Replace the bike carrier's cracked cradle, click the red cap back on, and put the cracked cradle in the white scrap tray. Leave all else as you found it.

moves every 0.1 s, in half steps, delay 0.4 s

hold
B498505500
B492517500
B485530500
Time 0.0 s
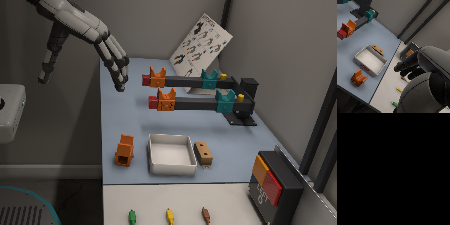C527 R460579440500600499598500520136t521485675i530648677m506649678r482650673l460647646e362508506

R494496506 B481539500
B481540500
B484533500
B491519500
hold
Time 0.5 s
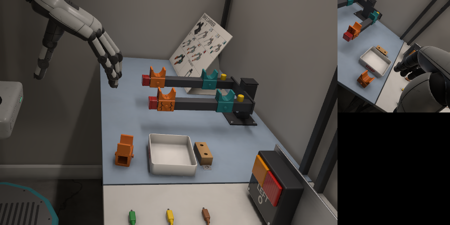C527 R454579448500600500598500521136t521485675i530648677m506649678r482650673l460647646e357508512

hold
hold
hold
hold
Rm500498500
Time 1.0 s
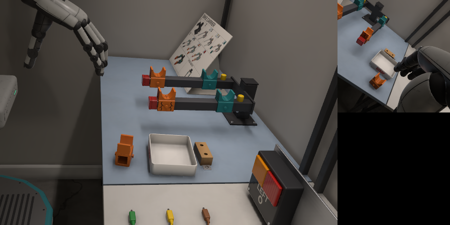C527 R446578458500600499598500520136t521484675i530648677m506649678r482650673l460647646e347508525

Ri497500500m500479499r500489502l500498501
Ri494500500m500443482r500447494l502472509
Ri493500499m502424449r502413457l508428497
Ri495500499m503441434r504427428l510414458
Rm503474451r502467438l507445433
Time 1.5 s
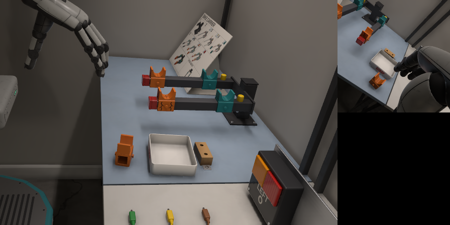C527 R446579458500600499598500520136t521485675i530648677m506649678r482650673l460647646e348508524

Rr501494470l502483450
Rm500499494r501500493l499502479
Rr501500497l501501494
Rr500500497l501501496
Rr500501495l501500497
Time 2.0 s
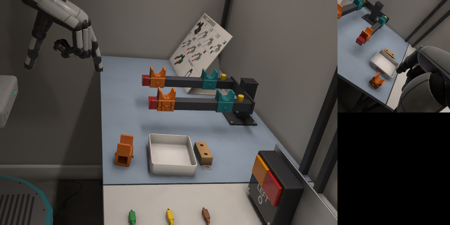C527 R446578458500600499598500520100t521484675i522648676m509562609r485557603l470554597e348508524

Rt500501500i500495501r500501496
R507502508500506500500t500506501i500486502
R513508517502512500500t500511501i500482502
R524514526502520500500t500515501i500484501
R533518536502528500500t500513500i500487500
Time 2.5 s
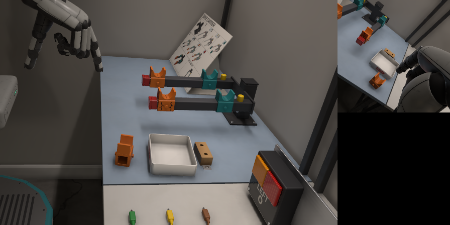C527 R446579458500600499598500520099t521484675i522648676m508562606r486557596l470556585e348508524

R537518543502534500500t500512500i500488500
R538520545502536498500t500513500i500488500
R540522547502536498500t500513500i500488500
R540522545502536498500t500512500i500488500
R540522545502534498500t500511500i500495500
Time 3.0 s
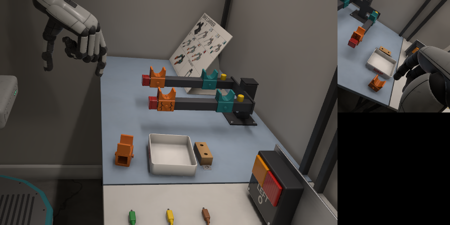C527 R451582463499600501600500506071t522501677i522625678m508562606r486557594l470556585e345508527

R540522545502534496500t500510500i500495500
R540522545502536496500t500503500i500499500
R538520545504534496500t500506500i500489499m500500498r500500498l500500499
R538520545504534496500t499502500i499498500m500500499r500500499l501500500
R537520543502534498500t500502500i500498500l500500501
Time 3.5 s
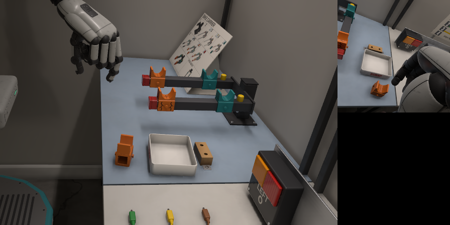C527 R463588477500600505595501469042t522521677i522607678m508562606r486557594l470556585e341509528

R538522545502532498500t500502500i500503500m500500501l500500501
R540522545502534496500
R540522545502536496500i499501500
R540522545502536496500
R538522545502534498500
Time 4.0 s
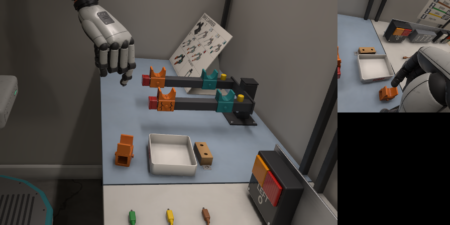C527 R474594489505600507580501440034t521527677i522603678m508562605r486557593l470556585e343508524

R538524545502534498500
R539524543502534496500
R540524545502534496500
R538522545502534496500
R535520541502532498500
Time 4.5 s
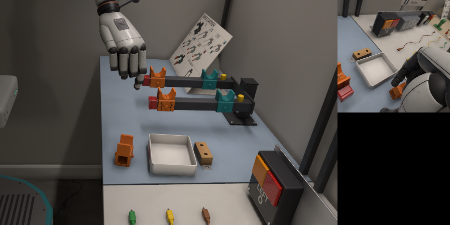C527 R484600500509599506558500418033t521528677i521604678m509562605r486557593l470556585e356508523

R529518534502526498500
R520514527502520498500
R511506515502512498500
hold
hold
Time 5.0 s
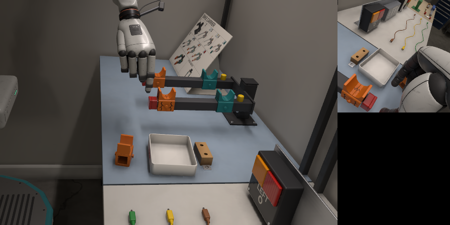C527 R496607513515599503526499403033t521528677i521604678m509562605r486557593l470556585e374512526

R498498498
hold
hold
hold
R498498496
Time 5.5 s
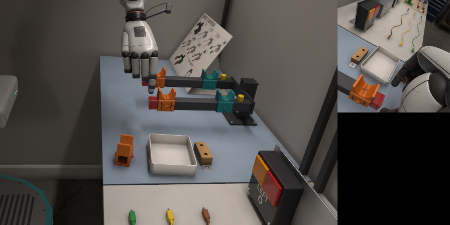C527 R499608516516599503518500402033t521528677i521604678m509562605r486557593l470556585e381514529

hold
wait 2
R504518500
R510538501t501508499i501492499m500500499r500500499l500500499
R514554501t500502500i500498500m500501500r500500501
R514554501t500505499i500495499r499500500
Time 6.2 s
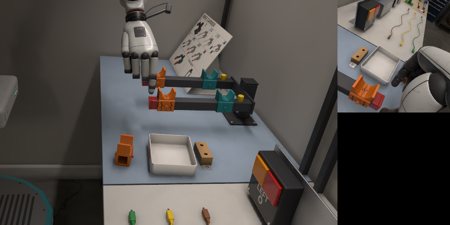C527 R499608516516599503518500402033t521528677i521604678m509562605r486557593l470556585e381514528

R510546499t500514497i501486497m500500497r500501497l501500497
R506528500t500502500i500498500m500500501r499500500l501500500
R502512500t500507499i500493499m500500498r500500498l501500498
Rt500492502i499508502m500500503r500500502l500500502
Rt500494501
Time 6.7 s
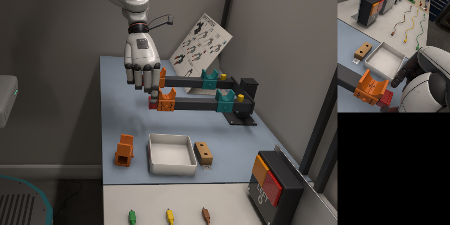C527 R502617516516599503518500402028t522532676i522601678m509562605r486557594l470556584e387517529

Rt499493501i499506501m500500502r500500502
Rt500503500i500497500
R498500498t500510500i500491500
Rt500513500i500488500
Rt500503500i500495500
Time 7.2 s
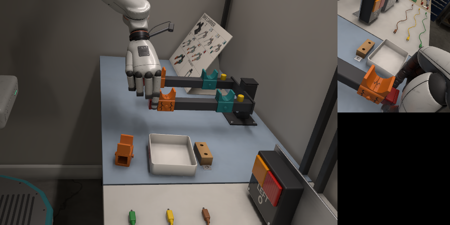C527 R503623516516599503518500402025t522534676i522599678m509561605r486557593l470556584e389518530

Rt501506498i501494498m500500499r500500498l501500499
R498500500t502518494i503483494m500500496r500500496l501500496
R498500500500502500500t503529490i504473489m500499495r500500496
Rm500500495r500500496l501501496
Rt502529491i504472490m500500495r500500496l501501496
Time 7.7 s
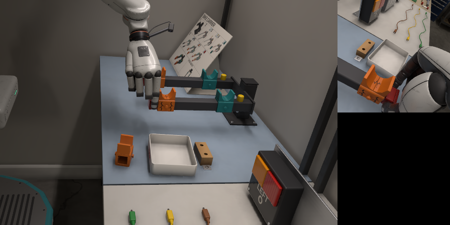C527 R503623516516599503518500402015t521540677i522592679m509561605r486557594l470556585e389518530

Rm500500496r500500496
Rm500500496r500501496l500501497
R496496498m500500496r500501496l500501497
R488498497m500500496r500501496l500501497
R478498496t503528491m500500496r499501496l500501497
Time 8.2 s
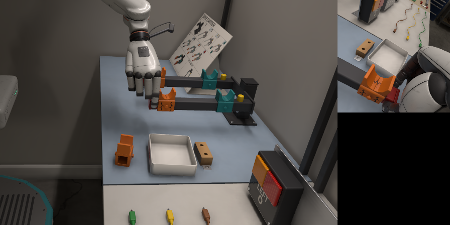C527 R503623516516599503518500402013t522542676i522591677m509562600r486557589l470556580e389518530

R473498494
R473498494m500501497r499502498l500501498
R475498494
R476498496m500502498r500502499
R484498497
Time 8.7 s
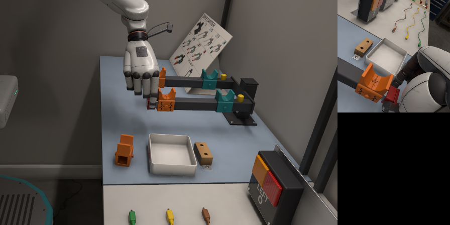C527 R501623516516599503517500402013t521542676i522591677m509562592r486558582l470558574e387517530

hold
hold
R492508499
R486520497
R488530497
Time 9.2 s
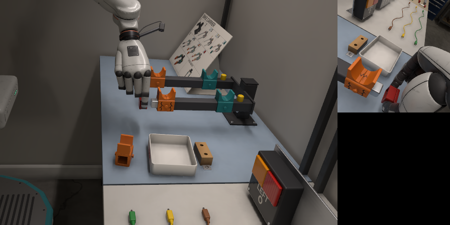C527 R495623515516599503518500402014t521542676i522591677m509563589r486560580l469559572e383515529

R492536499
R494546498
R496550498
R496546500
R496538500
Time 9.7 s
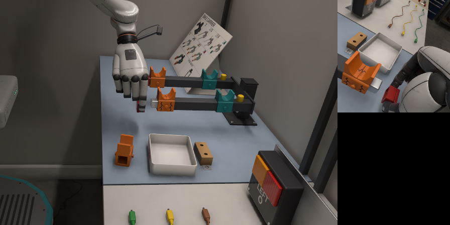C527 R493627514516599503518500402014t521542676i522591677m509564589r486560580l469559572e383515529

R498528500500498500500
R498520498
R498510498
hold
hold
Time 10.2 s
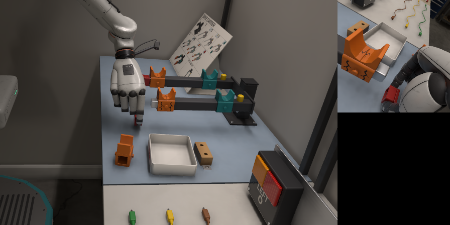C527 R493640514516599503518500402014t521542676i522591677m509564589r486560580l469559572e389518530

R498496500t502521494i503478494
Rt501507498i501493498
Rt500499500i500501500
Rt500499500
R500498498t500498500i500501500
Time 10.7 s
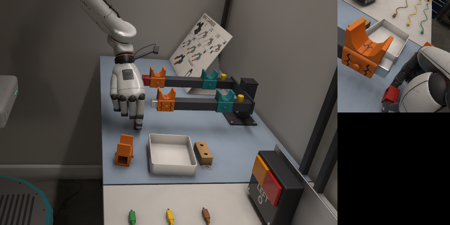C527 R493643514516599503518500402014t521542676i522591677m509564589r486560580l469559572e390519530

Rt500498500i500502500
Rt500493500i500506500m500499503r500499502l500499502
Rt500492500i500508500m500499508r500496504
Ri500506500m500497510r500498508l501497507
R498484500m500498510r500499506l501498505
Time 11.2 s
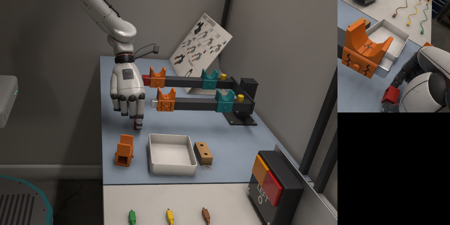C527 R493643514516599503518500402018t521540676i522594678m509564589r486560580l469559572e390519530

R498462500m499500508r500500504l502497505
R498438500r500500503l501498504
R500420498m500501503r500500503
R502414500r500500503l500500502
R502424500r500500503l500501502
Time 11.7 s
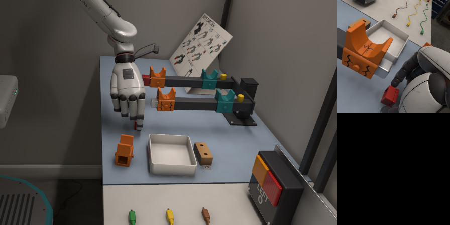C527 R493643514516599503518500402028t521532676i522602678m509561598r486557586l469556577e390518530

R510440501m500500501r500500503
R516454503l500501502
R524464504498500504500
R533472506498500506500
R543482507498500506500
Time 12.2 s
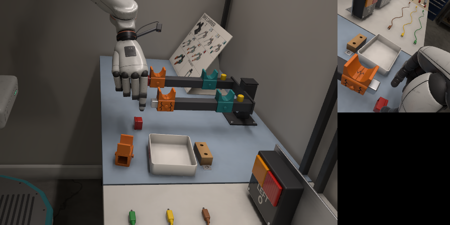C527 R493622514516599503518500402029t521531676i522602678m509562605r486557592l470554583e380514528

R551492508499500508500
R557502510499500508500
R563508511499500508500
R557516510498500506500
R543522507
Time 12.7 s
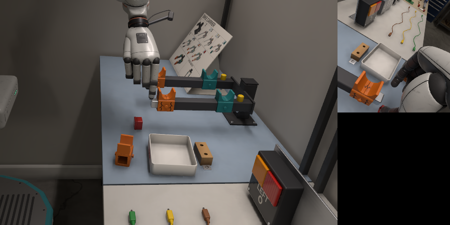C527 R500613515513599502518500402029t521531676i522602678m509562605r486557594l469555584e386516529

R526524504500498500500
R512524501
R504518500
hold
hold
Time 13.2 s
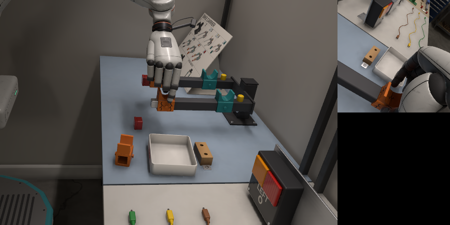C527 R516616518504600501518500402029t521531676i522602678m509562605r486557594l469555584e403527533

Rt500499500i499501500
R498500500t500505500i499495500
Rt500510500i500489500
Rt500510500i500488500
Rt500499500i500499499
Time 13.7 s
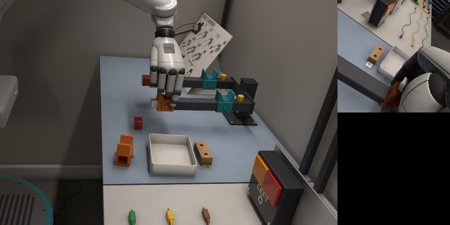C527 R518620519505600501518500402029t521531676i522602678m509562605r486557594l469555584e405529533

Rt501510498i502489497m500500497r500500497l501500498
Rt502522494i503478493m500499495r500500496l501501496
Rt503528491i504472491r500500496
Rm500500495r500500496l501501496
Rt503529492i505470491m500500495r500500496l501501497
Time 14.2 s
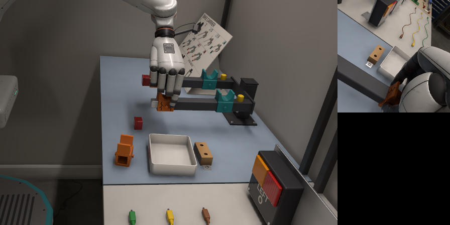C527 R518620519505600501518500402021t521536677i521597679m509562605r486557594l469555584e405529533

Rr500500496l501501497
Rm500500496r500501496l500501497
R496498498m500500496r500501496l500501497
R480500496
R459500491t502529491m500501496r499501497l500501497
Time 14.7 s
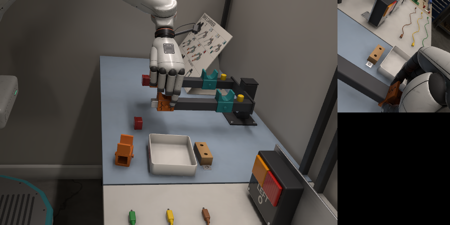C527 R518620519505600501518500402018t522539676i522595678m509561598r486557587l470557579e405529533

R443498488
R435500487i503471490m500502498r499502498
R431498487
R435498489500502500500
R445498490t503529491m500501499r500502498l500500499
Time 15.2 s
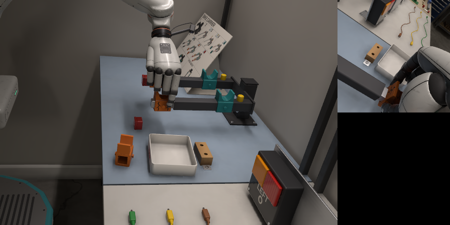C527 R515620518505600501518500402018t522538676i523595678m509561593r486558583l470558575e402526532

R459498493
R478498496500500502500
hold
hold
hold
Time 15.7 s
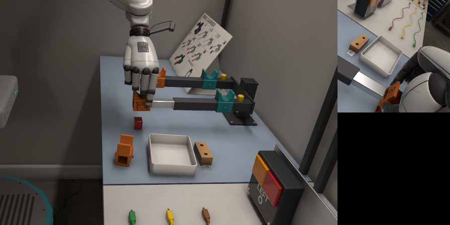C527 R497621515506600501518500402020t521538676i522595678m509564590r486560580l469559573e388518530

R496494474
R494488448
R494482424
R495480412
R502482418
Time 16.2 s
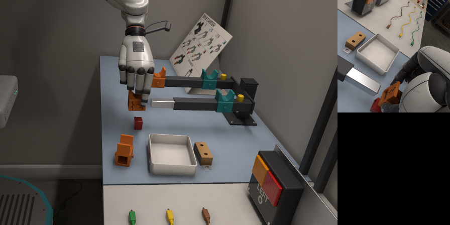C527 R494621515505600501518500402020t522538676i522595678m509564589r486561579l469559572e386517529

R511488435
R530498450
R549508456
R567518457
R583522452
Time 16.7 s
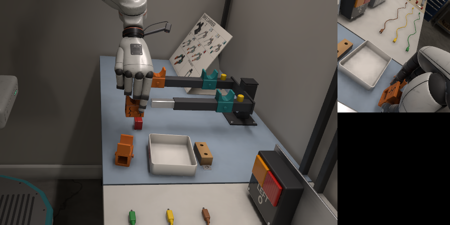C527 R494618497505600502518501402020t522538676i522595678m509564589r486561579l469559572e384515524

R588524449
R587522451
R571518460
R552514472
R527506486
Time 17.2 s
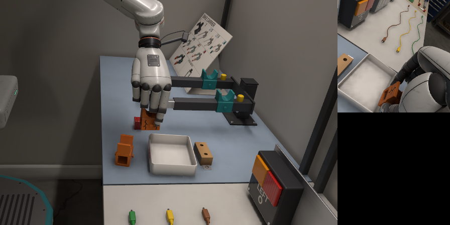C527 R509620482504600502518501402020t522538676i522595678m509564589r486561579l469559572e398523520

hold
hold
hold
hold
hold
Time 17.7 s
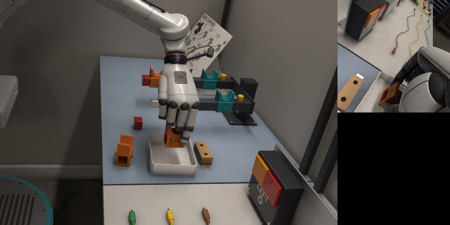C527 R526625473504600501518501402020t522538676i522595678m509564589r486561579l469559572e413536516

R498496502
R500496502
R500496502
hold
hold
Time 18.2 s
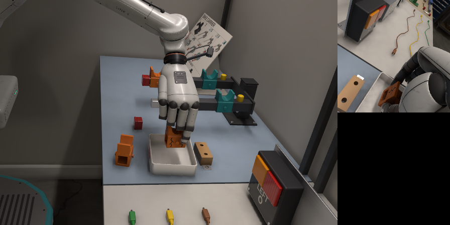C527 R526625473505600501518500402020t522538676i522595678m509564589r486561579l469559572e413535516

hold
R486502505
R477508510
R477512512
R483518509
R488522505
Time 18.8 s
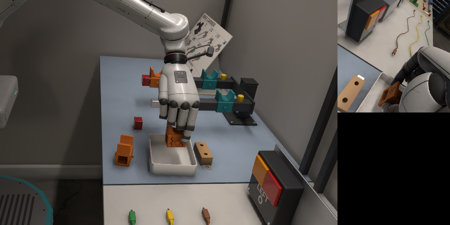C527 R526625473505600501518500402020t522538676i522595678m509564589r486561579l469559572e413535516

R492528503
R494530500
R496532500
R498526500
R498520500
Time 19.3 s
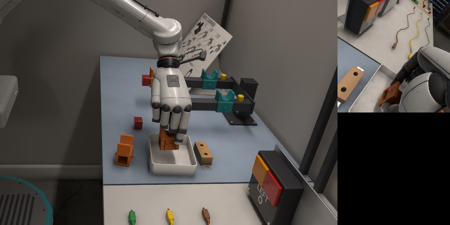C527 R522630475505600501518500402020t522538676i522595678m509564589r486561579l469559572e410533517

hold
hold
R498498500
hold
hold
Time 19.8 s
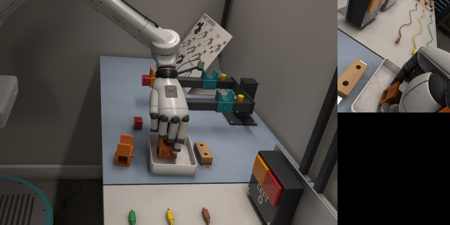C527 R522638476505600501518500402020t522538676i522595678m509564589r486561579l469559572e412535517

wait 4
Rt502515496i502485496
R498496498t501500500i500499500
Rt500499500i500501500
Rt500499500i500501500
Rt499499500i500502500
Rt499498500i500502500
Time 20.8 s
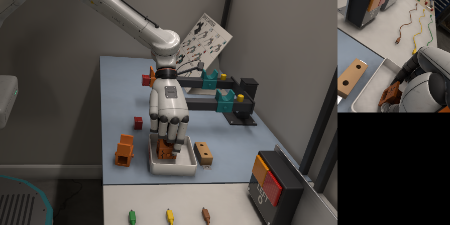C527 R522638476505600501518500402020t522538676i522595678m509564589r486561579l469559572e412535517

Rt499491500i500509500m500498506r500498505l501498505
Rt500491500i500508500m500499508l500498504
Ri500505500m500499508r500497510l501498508
Rm499500509r500499506
R498494500m499499508r500500505l501500503
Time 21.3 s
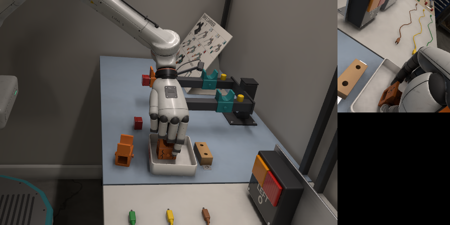C527 R522638475505600501518500402025t521535676i521599678m509564589r486561579l469559572e412535517

R498476502r500500503l500500502
R498454500m500500503r500500503l500500502
R496436498500496500500r500500503l500500502
R494430496500490500500r500499502l501500502
R490442495500480500500
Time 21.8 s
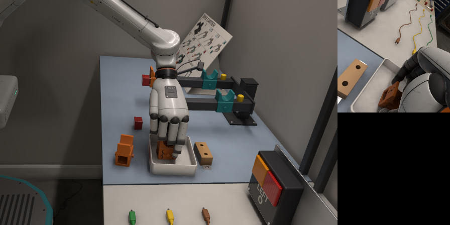C527 R522638475505600501518500402036t521527676i521606678m509562603r486558589l469556581e412535517

R485464491500470500500r500499501
R479478486500466500500l500499501
R475482482502464500500
R468484476502464500500
R462484473500466498500
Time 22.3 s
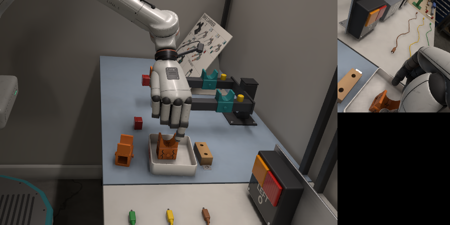C527 R520623475505600501526500403036t521526676i522606678m509562605r486557593l470556583e405529516

R460484471500466498500
R458484469502464500500
R456488471502464500500
R454492473500466500500
R454498477500466500500
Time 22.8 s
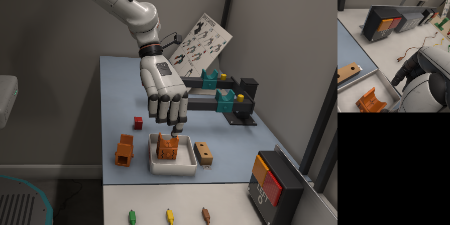C527 R514619470504600502554500416036t521526676i522606678m509562605r486557594l469555584e393520513

R456504481502466500500
R457508485502468500500
R461510489502470500500
R461514491502468500500
R461516493502468500500
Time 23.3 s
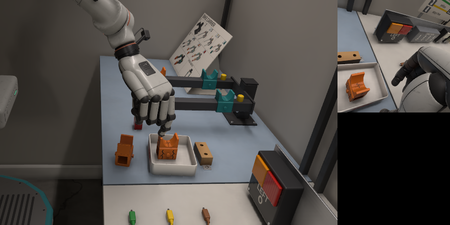C527 R503616463502600503579500439036t521526676i522606678m509562605r486557594l469555584e381515511

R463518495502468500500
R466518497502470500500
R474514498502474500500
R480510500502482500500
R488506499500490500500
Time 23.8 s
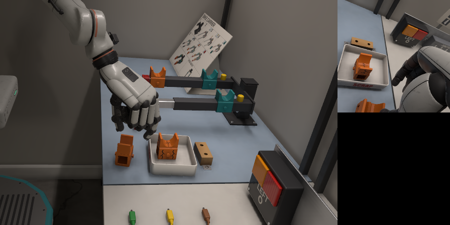C527 R491620459501600503595500469036t521526676i522606678m509562605r486557594l469555584e375513508

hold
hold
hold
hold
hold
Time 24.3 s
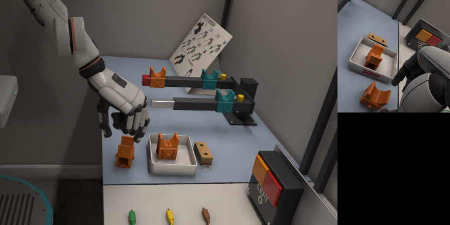C527 R485623458501600504599499489036t521526676i522606678m509562605r486557594l469555584e374513506

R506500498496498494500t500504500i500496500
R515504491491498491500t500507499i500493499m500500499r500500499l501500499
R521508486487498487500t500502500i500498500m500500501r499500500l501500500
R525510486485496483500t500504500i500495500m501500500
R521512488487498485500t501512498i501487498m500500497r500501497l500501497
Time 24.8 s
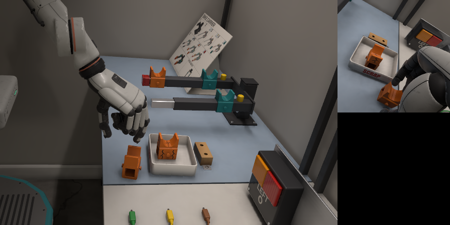C527 R485624458501600504599500489036t521526676i522606678m509562605r486557594l469555584e374514506

R515516491491500491500t500502500i500497500m500501500r501500500l500500501
R510522497t499496501i499505501r500500501l500500501
R506530502m500500502
R503538508t500496501
R501544510
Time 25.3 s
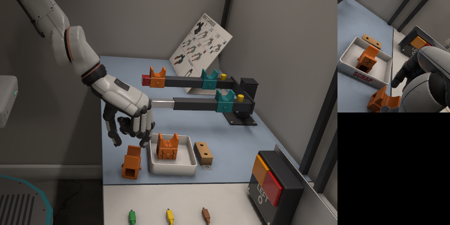C527 R491626454512599493599487493023t522535676i522597678m509562604r486557593l470556584e376514505

R499540510
R498526506
R498512504
R498502502
hold
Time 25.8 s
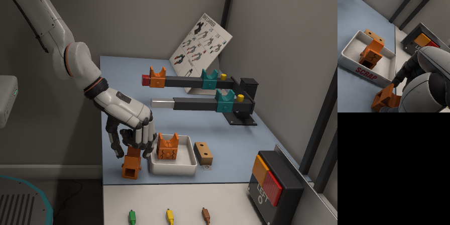C527 R493634454514599492599486493030t521531677i521602679m509562605r486557594l469556585e381517502

hold
hold
hold
Rt500508500i500492500
R500500502t500513500i500488500
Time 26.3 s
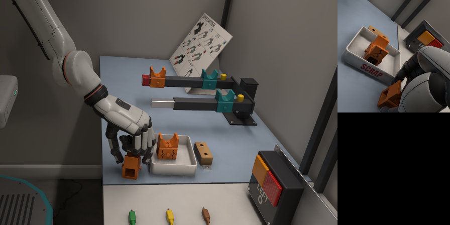C527 R493640455514599491599485493030t521530677i521602679m509562605r486557594l469556585e383517502

Rt501510498i501490498m500500499r500500499l501500499
Rt501519495i502482495m500500496r500500496l501501496
R498500500t503529491i505472490m500500495
Rt503532490i505470490m500500495r500500496l501501496
Rt503532490i504469490m500500495r500500496l501501497
Ri503470490m500500496r500501496l501501497
Rm500500496r500501496l500501497
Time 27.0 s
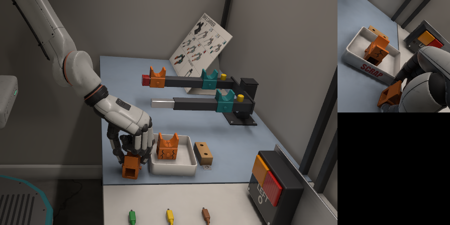C527 R494640455514599491599485493020t521537677i522595678m509562602r486557591l470556582e383517502

Rm500500496r500501496l500501497
R498494500m500500496r500501496l500501497
R498478500m500500496r500501496l500501497
R500458502
R506432506m500502498r499502498l500501498
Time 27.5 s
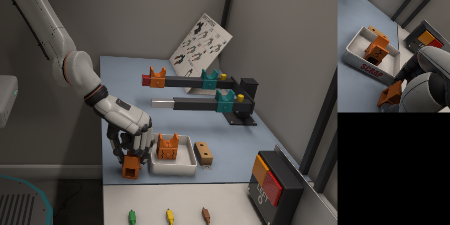C527 R493640455514599491599485493019t521538676i521595678m509562596r486558586l470558577e383517502

R513416509500502500500
R521406514498506500500
R528408520500510500500m500501499r500502499
R532406522500512500500
R534408523500512500500
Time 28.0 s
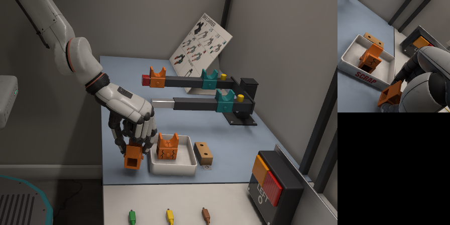C527 R494629456514599491599485493020t521538677i521595678m509563590r486559580l469560573e379515504

R532414528500512500500
R529428532500512500500
R523446536500514500500
R517464541500520500500
R513482543500524500500
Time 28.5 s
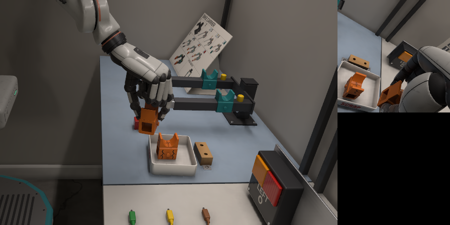C527 R502606461514599490598485484020t521538677i521595678m509564589r486561580l469560572e373512511

R509494543498528500500
R503508546498530500500
R500518548500532500500
R496524548500534500500
R492526547498536502500
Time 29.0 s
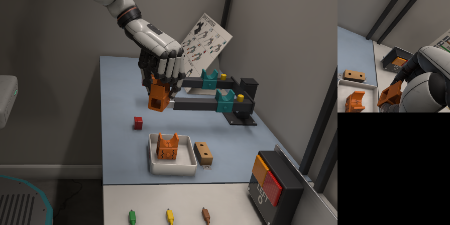C527 R508594472511599488593485465020t521538677i521595678m509565589r486561580l469560572e372512515

R488528547498536502500
R486528547498536502500
R480530548500536502500
R474534552500534502500
R468534553500534502500
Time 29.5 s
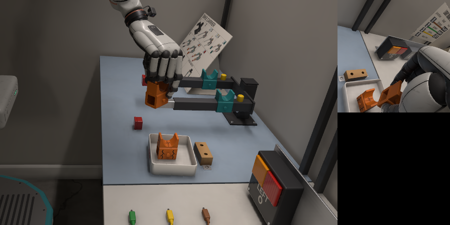C527 R507599484507599485576485437020t521538677i521595678m509565589r486561580l469560572e375512520

R464534553500536502500
R462534549500536504500
R461534547500536504500
R465534547500534504500
R469532546500532504500
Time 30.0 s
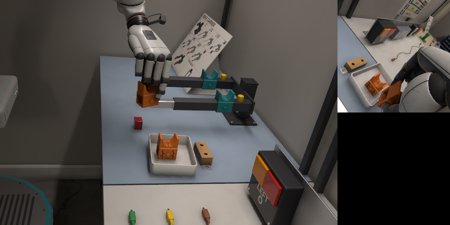C527 R501607498503599483551484415020t521538677i521595678m509565589r486561580l469560572e380514525

R481530540502524504500
R498530532502512504500
R512526521
R519518513
R514508503
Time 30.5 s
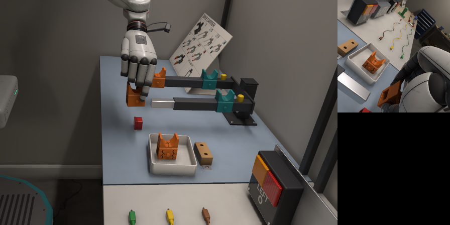C527 R493616511498599483522484404020t521538677i521595678m509565589r486561580l469560572e388518531

R506502500
hold
hold
hold
R502498500
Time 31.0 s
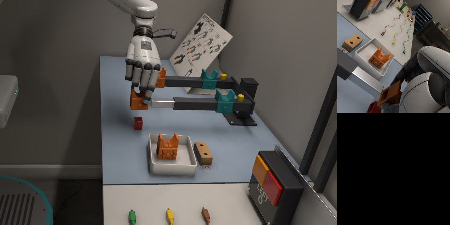C527 R496621515496599483519484403020t521538677i521595678m509565589r486561580l469560572e395522534

R508498501502500500500
R510498501
R510498499
R510498501
R510496501500500500500
R508498501
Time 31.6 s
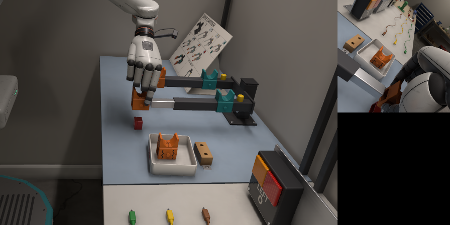C527 R498621516496599485519486403020t521538677i521595678m509565589r486561580l469560572e396522534

R510498501
R510498501
R508498501
hold
hold
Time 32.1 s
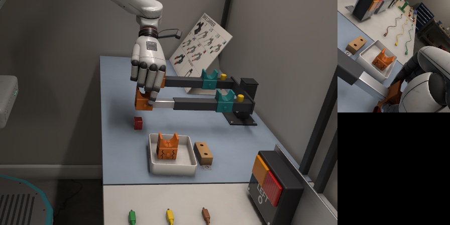C527 R501621516496599485519486403020t521538677i521595678m509565589r486561580l469560572e398524535

hold
R516496503
R537496507
R551498508
R555496510
R545496507
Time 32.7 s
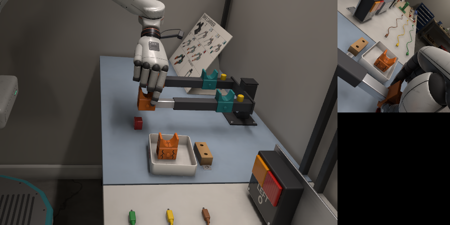C527 R502621516496599485519486403020t521538677i521595678m509565589r486561580l469560572e400525535

R533496506
R524496504
R518496503
hold
hold
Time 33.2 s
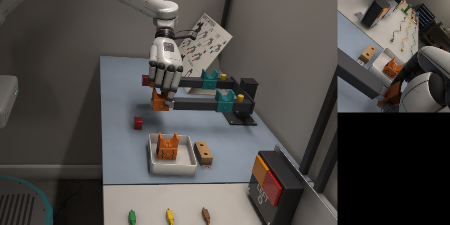C527 R515621519495599485519486403020t522538677i521595678m509564589r486561580l469560572e410534537

R502498500500500500500t503524493i504477493
Rt501508498i501492498
R500496500t500499500i500501500
Rt500499500i500501500
Rt500499500i500501500
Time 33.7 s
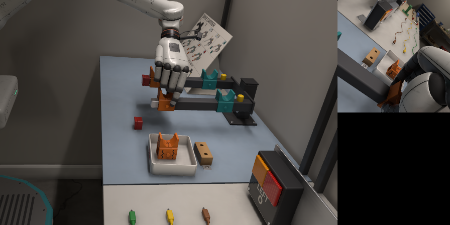C527 R519621519495599485519486403020t521538677i521595678m509564589r486561580l469560572e413537538

Rt500498500i500502500
Rt501495500i501505500m500499503r500499502l500499502
Rt501492500i501507500m500499508r500500505l500500504
Rt501495500m500499508r500499506l500498505
R498496498i500502500m499500509r500499504l501497508
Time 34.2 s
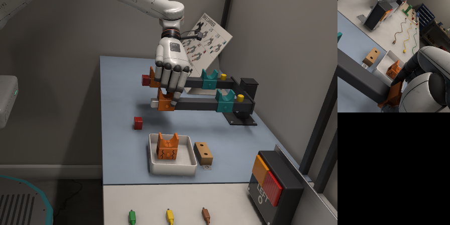C527 R519621520495599485519486403024t520535677i521597678m509564589r486561580l469560572e413537538

R494482498m499499507r500496506
R490468497m500499507r500497507l501500503
R482468495m500499504r500498505l501500502
R471474494r500500503l501500502
R461482493m500500501r500500502
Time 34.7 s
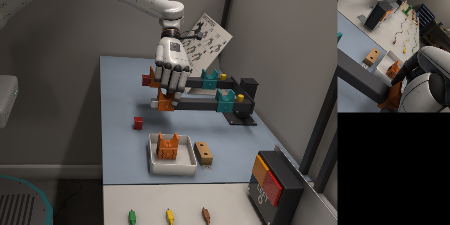C527 R519620520495599485519486403034t521529677i522604678m509563598r486560586l469557578e413537538

R453490492l500499501
R447498490l500499501
R443504490502500500500
R447510490502500498500
R451516492504502496500
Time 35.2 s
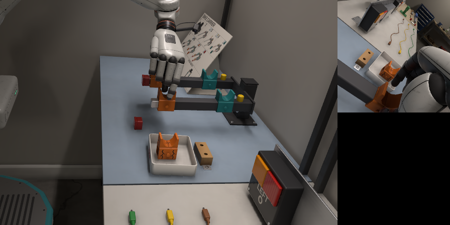C527 R513614518495599485519486403033t521528677i522604678m509562605r486557593l470556584e407531537

R455524493509502491500
R455530491513500487500
R453540492515500485500
R453544494517500483500
R460538495515500485500
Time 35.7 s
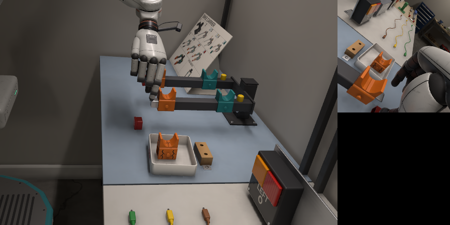C527 R499616516498599487518487403033t521528677i522604678m509562605r486557594l469555585e395522534

R470526496511500489500
R484512497506500494500
hold
hold
hold
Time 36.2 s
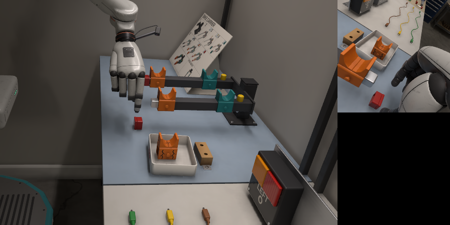C527 R489627515512599500518498402033t521528677i522604678m509562605r486557594l469555585e381515529

hold
hold
R500500498
hold
R500498498
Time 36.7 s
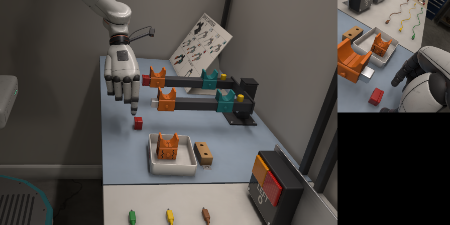C527 R487629515515599503518500402033t521528677i522604678m509562605r486557594l469555585e379514529

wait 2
R500500500t500501500
R508512497i500499500
R516526495500498500500t500508499i500492499m500500499r500501498l501500499
R518534495t500502500i500498500m500500501r500501500l501500500
R516536497t500505499i500495499m499500500
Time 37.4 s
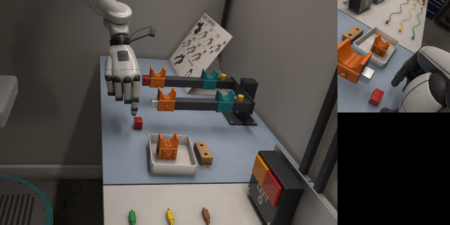C527 R487629515515599502518500402033t521528677i522604678m509562605r486557594l469555585e379514529

R514534497t501514497i501487497m500500497r500500497l500501497
R510530497t500501500i500498500m500501500r500499500l500500501
R506524498t500506499i500494499m500500498r500500498l500500498
R502520500t499491502i499508502m500500503r500500502l500499502
R498512500t499494501i499505501m500500502
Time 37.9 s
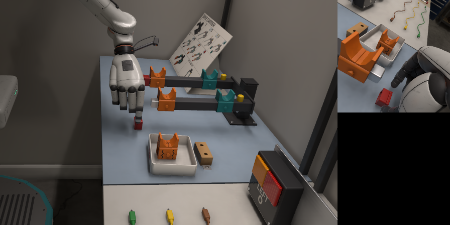C527 R492637514514599503519500402025t522534676i522599677m509561605r486557593l470555584e386516529

hold
Rt500498500
hold
Rt501504500i500497500
Rt501509500i500492500
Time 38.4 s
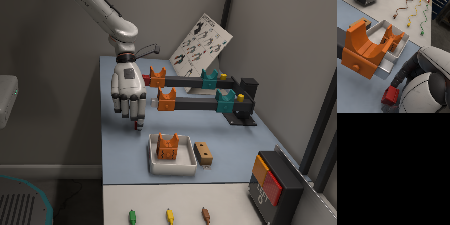C527 R493643514515599503519500402025t521534676i522599678m509561605r486557593l470555584e391519530

R500500498t500511500i500488500
Rt500510500i501488500
Rt500503499i500495498m500500499l501501499
Rt502515495i503485494m500500496r500501497l501501497
Rt503526491i504475490m500499495r500500496l501501496
Rt503529490i504474490m500500495r500500496
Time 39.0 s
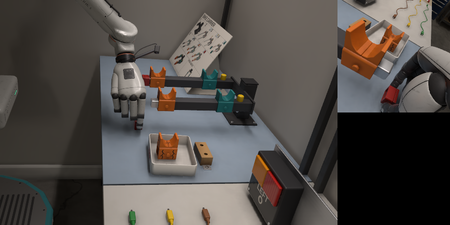C527 R493643514515599503519500402016t522540676i522593678m509562605r486557593l469555585e391519530

Rt503529491i504473491m500500495r500500496l501501496
Rm500500496r499500496
Rm500500496r499500496l500501497
R498494500m500500496r500501496l500501497
R498478500502498500500i504472490m500500496r500501496l500501497
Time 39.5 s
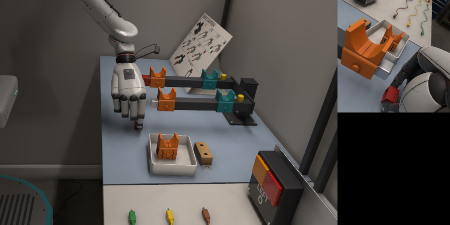C527 R493643514515599503519500402013t522542676i522591677m509561601r486557590l470556581e391519530

R498458500m500500496r500501496l500501497
R500440498
R500432500m500501497r500502498l500501498
R502440500500500498500
R506454502m500502498r499502498
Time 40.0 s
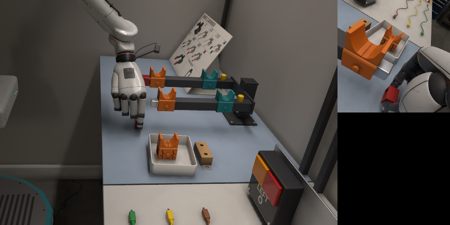C527 R493641514515599503519500402013t522542676i523591678m509562594r486558584l470558576e390518530

R512468503
R514478503
R510488501
hold
hold
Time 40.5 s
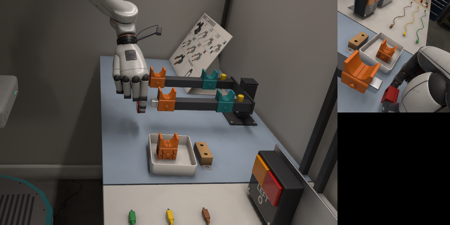C527 R494626514516599503520500402014t522542676i523591677m509563589r486560580l469559573e382515529

hold
R500498500500502500500
R506498502
R508498503500504502500
R508500503
R510498503500502500500
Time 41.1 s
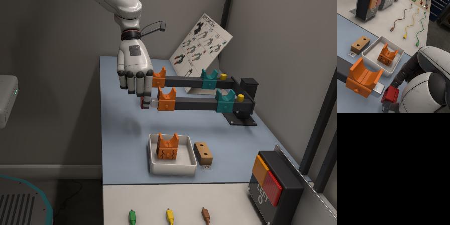C527 R496623515516599503520500402014t522542676i523591677m509564589r485560580l469559573e383515529

R508498501
R510498499
R510498501t504528490r500501499
R510498501
R508498501
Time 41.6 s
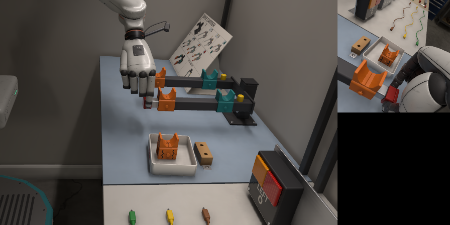C527 R499623516515599503517500401014t522542676i523591677m509564589r485560580l469559573e386517530

R510498501
R510498501
R508496501
R510496501
R512496503
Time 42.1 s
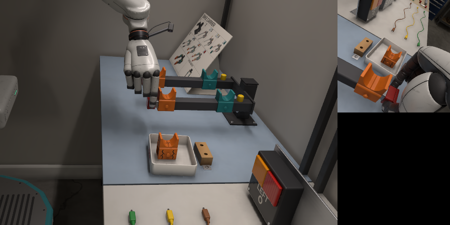C527 R502623516515599503517500401014t522543676i522591678m509564589r486561579l469559573e389518530

R510496501
R500500500500500500500
R498498500
hold
R502498500500498498500
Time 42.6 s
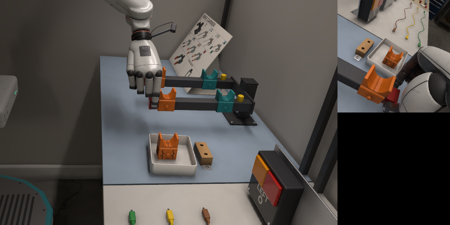C527 R503623516514599503516500401014t520543675i522591677m509564589r486561579l469559573e391519530

hold
Rt506528491
hold
R498496500
R490496499
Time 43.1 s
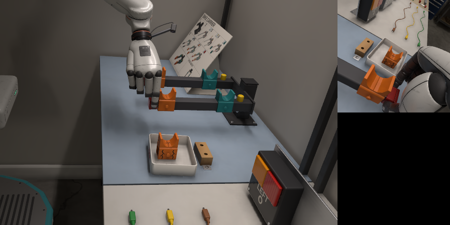C527 R503623516514599503516500401014t521543675i522591677m509564589r486561579l469559573e391519530

R490496497
hold
hold
Rt503527491i503474491
R496498498t501513497i501487497
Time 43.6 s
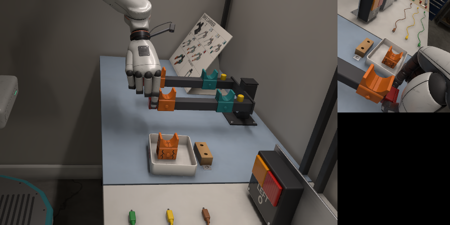C527 R502623516515599503517500401014t523542676i523591678m509564589r486561579l469559573e390518530

Rt500499500i501500500
Ri500501500
Rt500499500i500502500
R498498500t500499500i500502500
Rt500497500i500503500
Rt499489500i500509500m500498507r500499502l500500503
Rt499485500i499514500m500499508r500497509l501497507
Rt499485500i499514500m500499508r500498506l500498505
R494488498i499509500m499500508r500499504l501498507
R486472497m499499508r500498505l501499506
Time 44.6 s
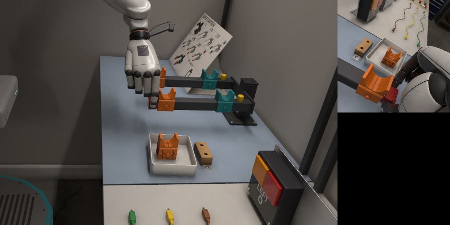C527 R502623516515599503517500401019t523539676i523595678m509564589r486561579l469559573e389518530

R473450494l501498504
R461434493m500500503r500499504l501500502
R457426491r500500503l501500501
R455428491
R461438493r500501502
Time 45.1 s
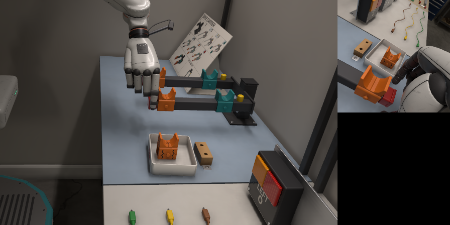C527 R501620516515599503517500401044t522521676i521611678m509562602r486557588l469556582e387517530

R472456496
R484474497
R492490499
hold
hold
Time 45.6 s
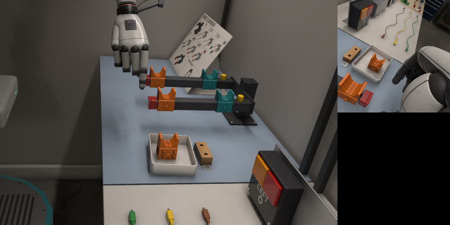C527 R490602514516599503517500401045t522521676i521612678m509562605r486556593l470556585e372511527

hold
hold
hold
hold
hold
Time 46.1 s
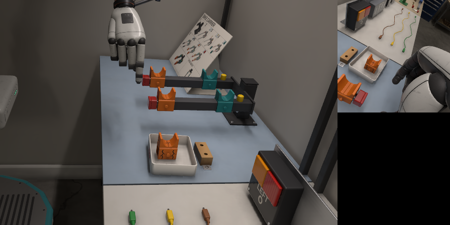C527 R488599514515599503517500401045t522521676i521612678m509562605r486557594l470556585e370511526

hold
hold
hold
hold
hold
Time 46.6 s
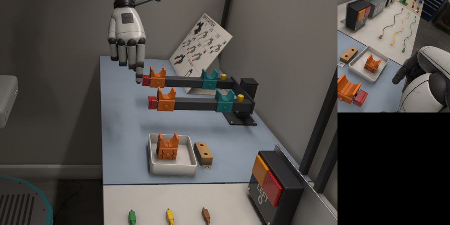C527 R488599514515599503517500401045t522521676i521612678m509562605r486557594l470556585e370511526

hold
hold
hold
hold
hold
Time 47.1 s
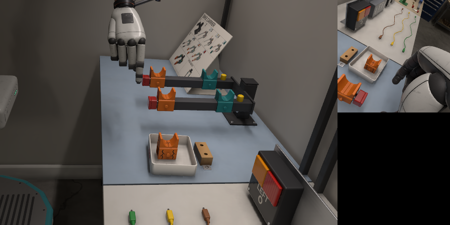C527 R488599514515599503517500401045t522521676i521612678m509562605r486557594l470556585e370511526

done
